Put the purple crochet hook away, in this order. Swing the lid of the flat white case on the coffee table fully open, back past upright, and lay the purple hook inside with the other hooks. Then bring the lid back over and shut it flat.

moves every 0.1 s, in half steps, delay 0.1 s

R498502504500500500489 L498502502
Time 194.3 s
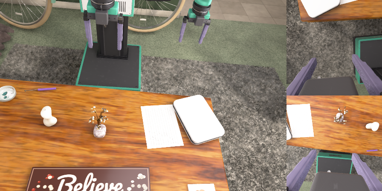C551 R483615389500600500400500501080e445577450 L571647448500600500400500501080e585620515

R514518505495498493500 L505506494495496506500
R539544508487494487500e451468505 L512514485491490513500e495518508
R555560512484494480489e451470509 L516520480486484519500e493526509
R565568511482492476500e457480506 L519522474484482520500
R571572511481492472490e466486502 L519522472482482522500
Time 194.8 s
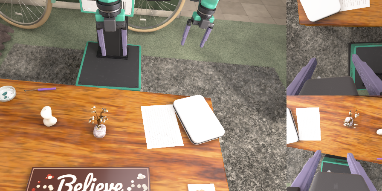C551 R493624391510599492401510497058e438572451 L574651445490599492401489493080e584623517

R573574514481492472500 L519522472482482522500e489530511
R573572514481492472489 L521522472481480524500e487538505
R573572512479490472500 L521522470481480524500
R573572512479490472489 L521522470482482522500
R573572512479492472500 L521522470482482522500
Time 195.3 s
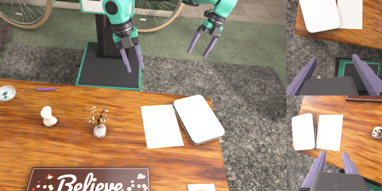C551 R512644393535591477406532485026e433571451 L580656437471592473408465480080e580630520

R565562511482492476500 L519518474484482520500
R537536510489494485500e513508495 L511510487
Re478520480 L502502498496496502500
R500502502e461534470
R500502502e457544465
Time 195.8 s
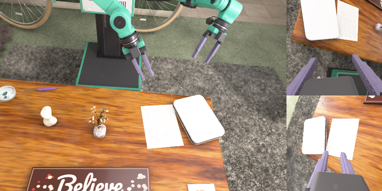C551 R523654395548583470412543478026e437574449 L583659432464585461415453475080e579633521

Re459552466
Re463558470
Re469564473
R506508501498500498489e478564478 L500502498498498502500
R532532503491496487500e494560483 L509510487493492511500
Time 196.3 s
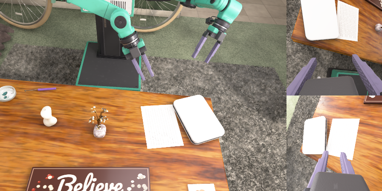C551 R523654395548582470412543478026e427589441 L583659432464585461415453475080e578634521

R557558508482494478481e509562487 L519518476486486521500
R573570514481492474500 L523520470482482522500
R575570516481490474495 L525520470482480522500
R573566512481490474500 L523518472481480524500
R572564503481490474500 L525518470481480524500
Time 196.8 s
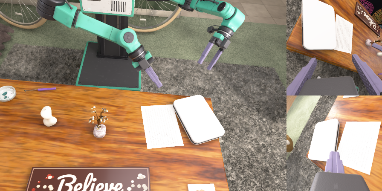C551 R539669397564567463423554466000e430609437 L589664425456571445430435472080e577638521

R571560497481490474500 L527520469482480522500
R561552494482492478500 L528520467484480522500
R534532498489496487500 L528518465481482524500
L530516461481480524500
L531516457482480522500
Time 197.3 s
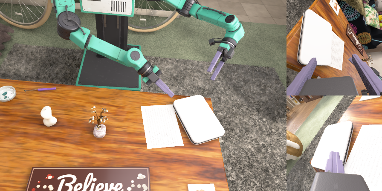C551 R553681396576551459435561454000e440636444 L597669416454550427452416474080e575643517

R502500502 L530514459484482520500
L519510474491488511500
hold
hold
L500498502500500500500
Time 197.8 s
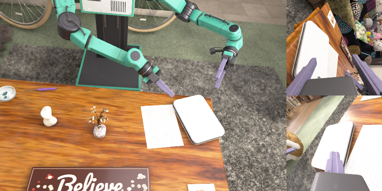C551 R554681396576550459436561454000e440637445 L602671409457537418464409477080e574647510

hold
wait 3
R498500502 L498502502
hold
R498502502 L498500502
hold
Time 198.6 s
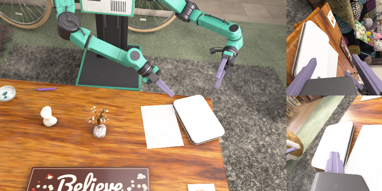C551 R553681396576550459436561454000e440637445 L602671409457537418465409477080e574647510

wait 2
R500506502 L498506502
R500520502e500510496 L498520502e504512502
R500536502e500526496 L500536500e506530503
R500548500e500540498 L500548500e504542498
R498552500e502544500 L500552502e500544498
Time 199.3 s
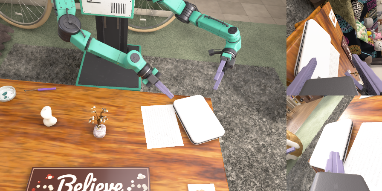C551 R553686397576550459436561454000e440641445 L602675409457537418465409477080e575650511

R498550500e502542500 L500548502e500542498
R498540500e500536496 L500538500e502538500
R500522502e497522492 L498524500e504530502
L498508502
hold
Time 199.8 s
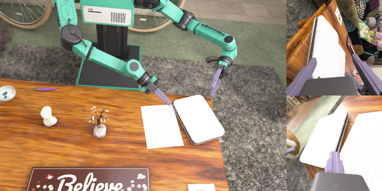C551 R553697396576550459436561454000e440652445 L602687409457537418465409477080e575661511

hold
R500504502
hold
R504512500 L498512498
R510530497 L495530491
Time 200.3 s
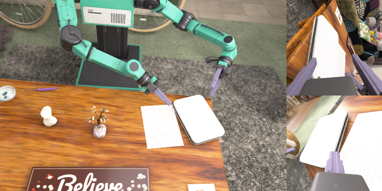C551 R553697397576550459436561454000e440652445 L602686409457537418465409477080e575661511

R514540497 L491540489
R518538502 L487538491
R518526504 L483526494
R516512506 L483512494
R512504505 L486500497
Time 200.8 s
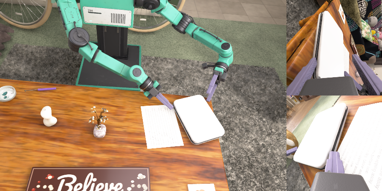C551 R558705396577550459436561454000e447657450 L599695407457537418465409478080e573664509

L492492499500502500500
L492484499
L490478497
R504500504 L488474497
R502500502 L488472497
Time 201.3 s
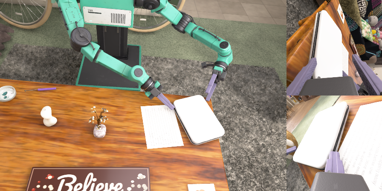C551 R559705397576550459435561454000e448658451 L598692406457538418464410477080e573664510

L488470497
L488470497
L488478499
hold
R504500504 L492498499
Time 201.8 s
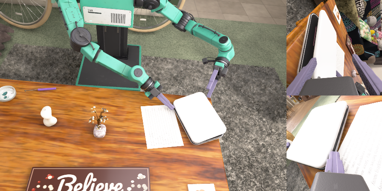C551 R558705396576550459435561454000e448657451 L596685406457538418463410477080e574662512

hold
R504500504
R494494503 L500506500
R474484501 L512520503
R453466491500502498500 L516528506494494501500
R438448480500510500500e431460463 L507530509488486499500e478520520
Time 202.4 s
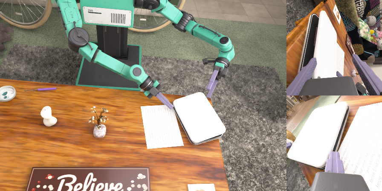C551 R556703396576550459435561454000e444657449 L597687406456538418464409478080e574663511

R433434471500514500500e433448463 L493524507484480498500
R431430467500516500500e437446469 L479516504484478498500
R431428467500516500500e440446476 L470510499486480497500
R431426467500516500500e442444482 L466506499486482497500
R431426465500516500500e447444487 L466506499486482499500
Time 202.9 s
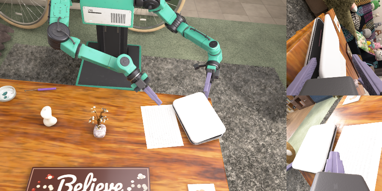C551 R539687389571550450430561462000e427646441 L595692407471527408466408483080e564670519

R431428465500518500500e453448491 L466506499486482499500
R427434464500518500510e450448497 L474504499488486499460
R421440464500518500508e447454503 L486502501494494499460
R414452459500518500516e445460508 L492494501501498492460
R410464457500518500500e449468511 L488480499506500477460
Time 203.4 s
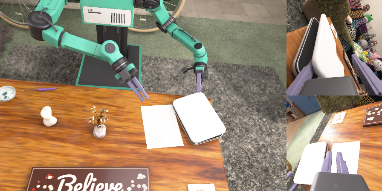C551 R520668379562550440426561474009e413634439 L588693406484518403466407488063e554675524

R406470456500518500521e448470515 L481468494511500467460
R406472456500518500500 L477466494512500465500
R406474456500518500510 L475470493512502465500
R406474456500520500500 L473472491512502465500
R406476456500520500511e462476518 L469474491512502463500
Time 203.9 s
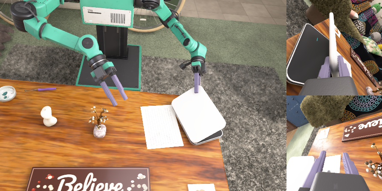C551 R495659367552550430423562486037e399628443 L583685405491531405443421480014e558669529

R406476456500518500500 L469476491510502463500
R406474458500518502511 L467480491510502465500
R408474458500518502500 L465482490512502463500
R408474458500518500510 L465486488512502463500
R406474456500520500500e480478516 L465490488512502463500
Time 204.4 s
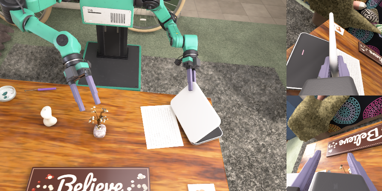C551 R470652355539550423421561500059e390623448 L574678402503543410420447472014e556672526

R406474458500520500511e487474513 L463492488512502463500
R408474458500518500500 L463496488512502465500
R429480469500514500500 L461500488512504465500
R465490484 L461502488512504463500
R492498497 L461506488512502463500
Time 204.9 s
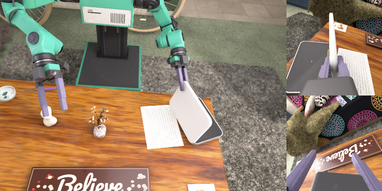C551 R447645343527550418422562512080e386619452 L564674398519549415408479468014e559675517

L461510488514502465500
L461514486514502465500
L463516486514504465500
L463518488514504465500
L465522488514502465500
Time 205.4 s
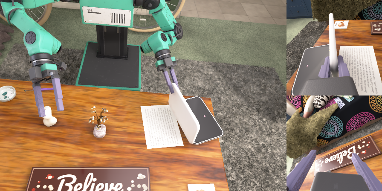C551 R445645343526550417422562513080e386619452 L554674395536549420407515467014e563675502

L465524488514502465500
L465528488514502465500
L467528489511502467500
L467530489513502467500
L469532489514502465500
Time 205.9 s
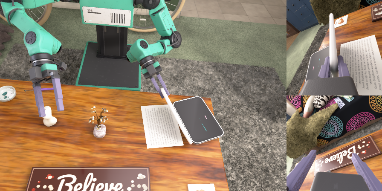C551 R446645343526550417422562513080e386619452 L544678392551543426417548471014e558677488

L471534491514502465500
L473536491513502467500
L475536491511502467500
L477538494511502469500
L479538494511500469500
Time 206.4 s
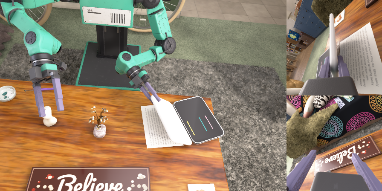C551 R446645343526550417422562513080e386619452 L536687389564532430439576478014e550680479

L484530494511500475522
hold
hold
L502502502
hold
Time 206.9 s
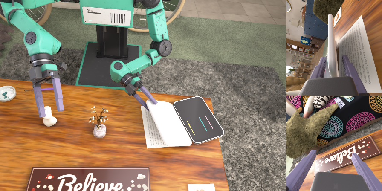C551 R446645343526550417422562513080e386619452 L533692388569524432454587484036e545680476

L500502500
hold
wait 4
R502502502 L502504500
hold
hold
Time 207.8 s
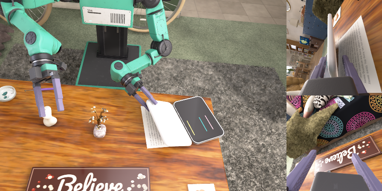C551 R446645343526550417422562513080e386619452 L533692387569525432453587484036e545680476

hold
L480492522504506502500
L456482542508512505500
R502500502 L441482542509514509500e495504508
L434488533511516511500
L427496523515522512500
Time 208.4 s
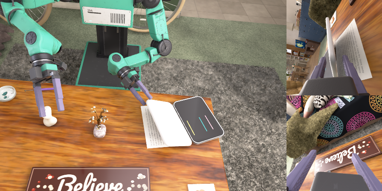C551 R446645343526550417422562513080e386619452 L525689394563531429449586492036e545681479

L420502514519526514500
L415504509518526516500
L415504509518526516500
L415504509518528516500
L415504509518528516500e469500487
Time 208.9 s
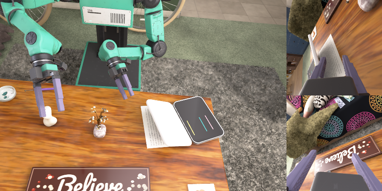C551 R446645343526550417422562513080e386619452 L504689397541550423439577518036e538683479

L414502511518528516500e467500485
L416504513518528516500e465500486
L416504513518528516500
L416502513518526516500
L416502515518526516500
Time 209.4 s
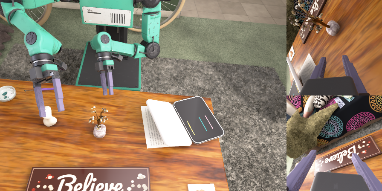C551 R446645343526550417422562513080e386619452 L480690400513567427437563546036e529684476

L416504517518528516500
L413504521518528516500
L409502523518528516500
L409502525518528516500
L409504527518528516500
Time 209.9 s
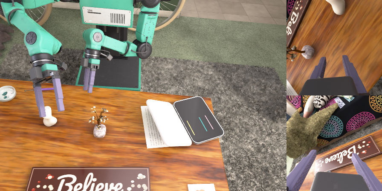C551 R446645343526550417422562513080e386619452 L457690404486578440444544570036e518683473

L409502527518526518500e468482479
L411502529518526518500e479478466
L410502531520528516500e484474460
L410502531520528516500e477472466
L411502529518528518500e477470466
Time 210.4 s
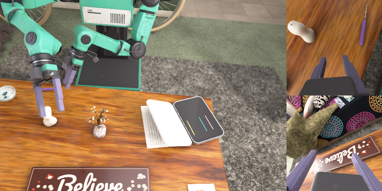C551 R446645343526550417422562513080e386619452 L432691411461583461459523589036e510678467

L412502531518528518500e482468464
L412500531518528516500e478462464
L419500530518524516500e478458464
L452500517513514511500e488472477
L485500505
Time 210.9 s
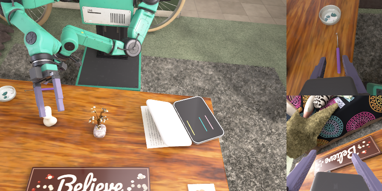C551 R446645343526550417422562513080e386619452 L407691419443581487481502598036e504669458

L500500500500502502500
L502502500
hold
hold
hold
L494540499
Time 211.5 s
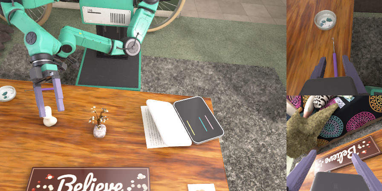C551 R446645343526550417422562513080e386619452 L405691420441580490484500599036e504667457

L486578499500500500497e506502497
L488582499e509500495
L498566498
L500542502
L502524502
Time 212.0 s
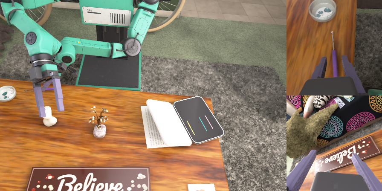C551 R446645343526550417422562513080e386619452 L403706419441580490484500599033e505668458

hold
hold
hold
L500502500500500500467
hold
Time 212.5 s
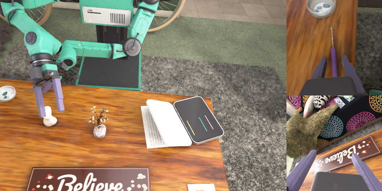C551 R446645343526550417422562513080e386619452 L403709419441580490484500599033e505669458

hold
hold
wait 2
L522462496500492500500
L543426492500482500500
L551414489500478500500
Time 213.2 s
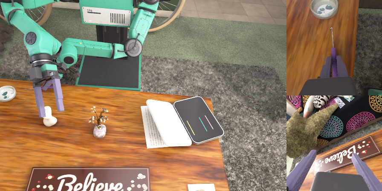C551 R446645343526550417422562513080e386619452 L406703419441580488480500598010e506669458

L552416487500478500500
L556418488500478500500
L562422488500476498500
L578440484500472498500
L597460480500468498500
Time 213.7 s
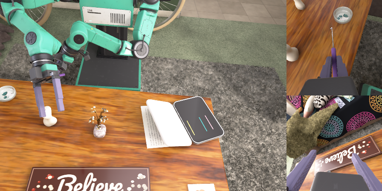C551 R446645343526550417422562513080e386619452 L421681416445580475459500591010e514670456

L607478477500468500500
L611488477500468500500
L613492477502466498500
L615494480502466498500
L615494478500466498500
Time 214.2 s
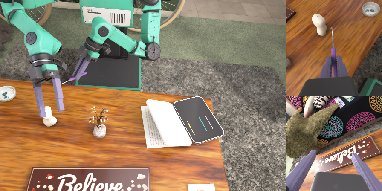C551 R446645343526550417422562513080e386619452 L450676410454579460434499575010e528674459

L615494478500468498500
L615494478500468498500
L615494480500466498500
L615496480500466498500
L617500480500466498500
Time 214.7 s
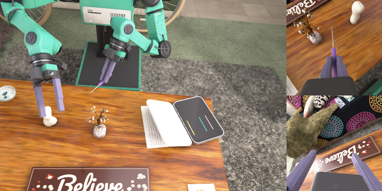C551 R446645343526550417422562513080e386619452 L480673405468580449415500553010e542676467

L617502480500468498500
L614502482500470498500
L614504482500470500500
L614508482500470500500
L616508482500470498500
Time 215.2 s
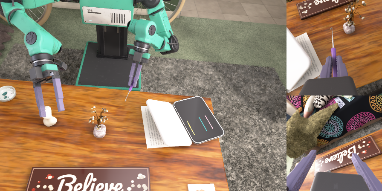C551 R446645343526550417422562513080e386619452 L511673400483580442404499527010e554676476

L616508482500470498500
L614508482500470498500
L614508482500470498500
L616510484500468498500
L614516484500470498500
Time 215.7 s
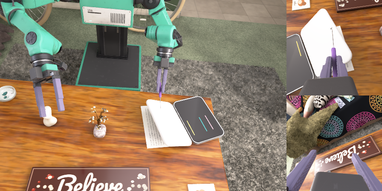C551 R446645343526550417422562513080e386619452 L541675395499580440400499501010e560675485

L606528485498472498500
L596542486498474498500
L586556489500476500500
L577564490500478500500
L575568492498478498500
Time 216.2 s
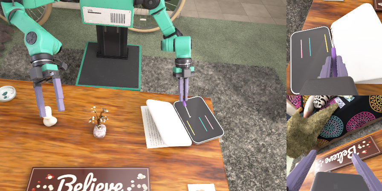C551 R446645343526550417422562513080e386619452 L567685391513580442403499478010e562675490

L571562491498480498500
L545540497500488498500
hold
L502504502500498500500
hold
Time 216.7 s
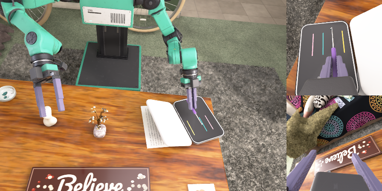C551 R446645343526550417422562513080e386619452 L579695390520580443406500467010e561676492

L500506500
L500524500
L500544502
L500554502
L500550502
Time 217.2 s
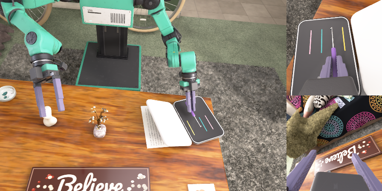C551 R446645343526550417422562513080e386619452 L579702390520580444406500467010e560677493

L500536502
L500518502498500500513
hold
L500502500
hold
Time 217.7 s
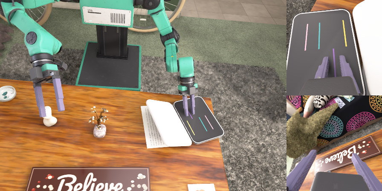C551 R446645343526550417422562513080e386619452 L579708390520580443406500467023e558679496

hold
hold
L499470506501500492500
L499438512502502484503
L490430517504502478500
L478440522505502474505
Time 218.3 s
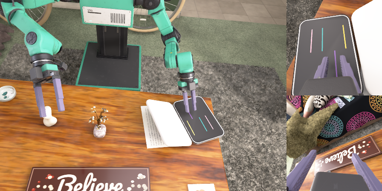C551 R446645343526550417422562513080e386619452 L578699392526579444406507468026e559678495

L465454529503504470500
L454466534503504466504
L450470535506504464500
L448470535506504464505
L447472531505504466500
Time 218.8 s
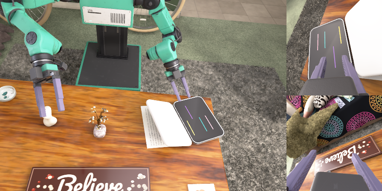C551 R446645343526550417422562513080e386619452 L567688400546570446411536472040e561676496

L447476527505504466505
L446480521506504464500
L440486512504504464500
L428496501504502464500e449520449
L414506491506502464500e415534451
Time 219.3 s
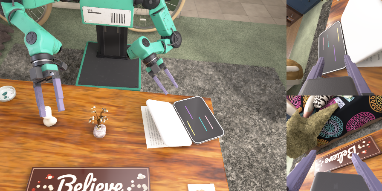C551 R446645343526550417422562513080e386619452 L552682405564555447427564477044e559677489

L408514478505504466500e395536463
L407518470503506468500e392528473
L407522466503506470500e394516479
L415522467503504472500e401506484
L448516479502504482500e439500492
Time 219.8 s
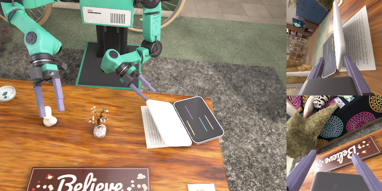C551 R446645343526550417422562513080e386619452 L527686397577536447449584482044e533684479

L483508492
hold
hold
hold
L500502500
L511506493
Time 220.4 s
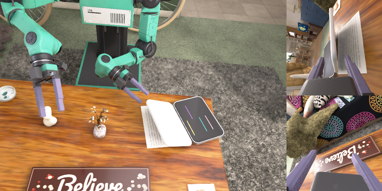C551 R446645343526550417422562513080e386619452 L523688396578532446453587483044e525685478

L528514481e500502504
L541520474e503502506
L543520472
L537518476
L524512484
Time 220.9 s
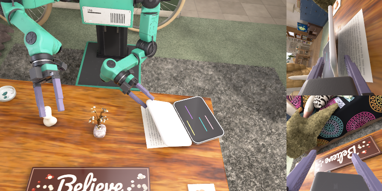C551 R446645343526550417422562513080e386619452 L530691390578532446453587483044e527685479

L513506493
hold
hold
L500502502500500500460
L500502502500500500460
L500502500500500500460
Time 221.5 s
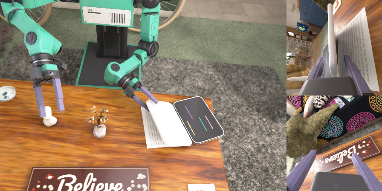C551 R446645343526550417422562513080e386619452 L534692388578532446453587483044e529685479

L500502500500500500467
hold
hold
L502498502500500504500
L510486503494500516500
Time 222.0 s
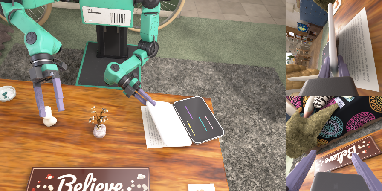C551 R446645343526550417422562513080e386619452 L534692388578532446453587483014e528685478

L517474506491500529500
L521468508488500537500
L525470509488500537500
L527472511488500537500
L529474511486500537500
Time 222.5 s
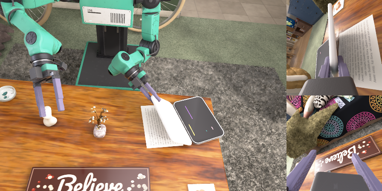C551 R446645343526550417422562513080e386619452 L538685390568546443433571477014e531685482

L531476511486498537500
L533478511488498537500
L535482512488498537500
L537484514488498535500
L539488514488498535500
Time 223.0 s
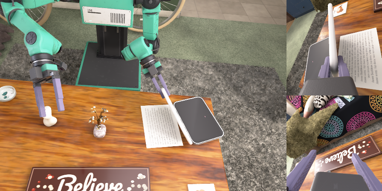C551 R446645343526550417422562513080e386619452 L547678393549559436414541471014e532687488

L539490514488496537500
L541494514488496537500
L541498514488498535500
L541500514488498535500
L541504514488496535500
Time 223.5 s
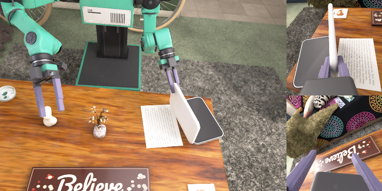C551 R446645343526550417422562513080e386619452 L557674396528564428405506469014e531687491

L543506514488496535500
L543510514488496535500
L541514514490496535500
L541516514490498535500
L539518514490498535500
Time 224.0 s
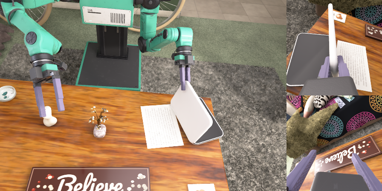C551 R446645343526550417422562513080e386619452 L568675400506561421410470469014e528687491

L539520514489498533500
L537524514489498533500
L537526512491498533500
L535528512491498533500
L533530511491498533500
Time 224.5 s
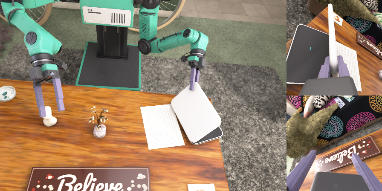C551 R446645343526550417422562513080e386619452 L577680403487550414426438475014e530687488

L531532511491496533500
L529534511491498533500
L525536511490498535500
L521534508491498531516
L514522505494498519500
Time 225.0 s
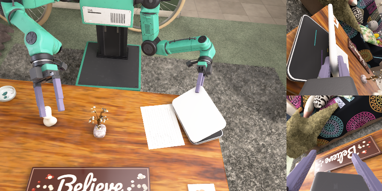C551 R446645343526550417422562513080e386619452 L585688406473533410451414484014e534686486

hold
hold
hold
hold
hold
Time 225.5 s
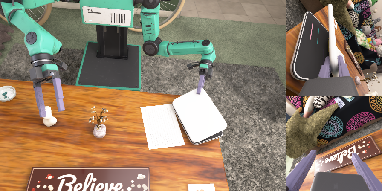C551 R446645343526550417422562513080e386619452 L587691407470528409459410486019e535686485

hold
L501500506
L509494527
L517486550502500500500
L516478558514500503500e525502535
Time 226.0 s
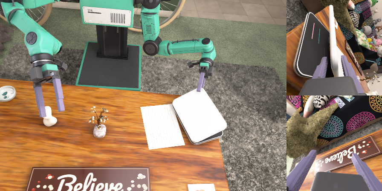C551 R446645343526550417422562513080e386619452 L588690411471528409459410485030e535686486

L503476551525500509500e536500556
L462476532531500511500e520500560
L431476511533502511500e508500555
L446474482533502511500e538490526
L480474458533502513500e579474498
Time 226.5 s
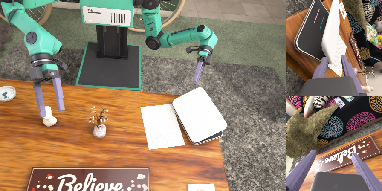C551 R446645343526550417422562513080e386619452 L581683419468548418466414463030e539686500

L510490443531502511500e589464471
L524514444525500509500e573466459
L534540467516498506500
L535560494
L530564505
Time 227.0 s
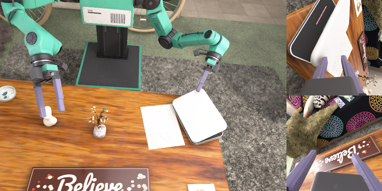C551 R446645343526550417422562513080e386620452 L585686407463562431473422444030e557679495

L519560506
L512546505
L506530503
L502516502
hold
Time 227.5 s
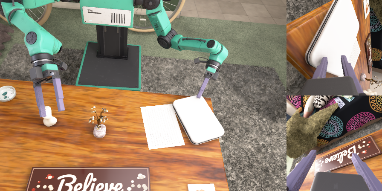C551 R446645343526550417422562513080e386619452 L589698409463561430473421445030e556680496

hold
L500482504500500500504
L497454510500500500527
L492430523
L486424539500500500540e514490522
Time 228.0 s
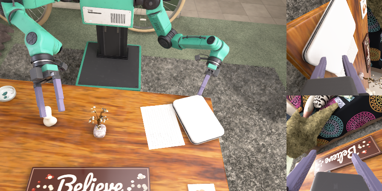C551 R446645343526550417422561513080e386620452 L589691410463561430473421445051e556680497

L483422547500500500524e526482539
L483428545e530478541
L489454527e522484524
L495484510
hold
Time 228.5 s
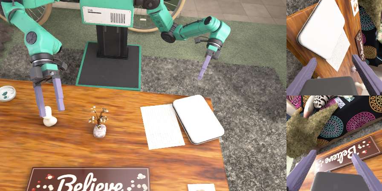C551 R446645343526550417422562513080e386619452 L585675419464562430473421444080e560677505

hold
hold
hold
hold
hold
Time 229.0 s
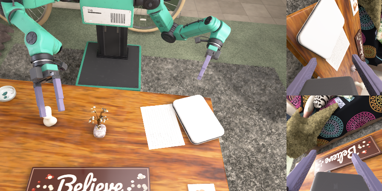C551 R446645343526550417422562513080e386619452 L585675419463562430473421445080e560677505

hold
hold
hold
hold
hold
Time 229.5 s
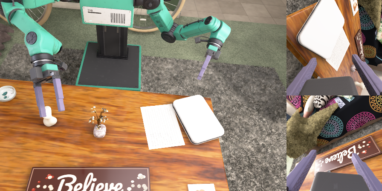C551 R446645343526550417422562513080e386619452 L585675419463562430473421445080e560677505

done
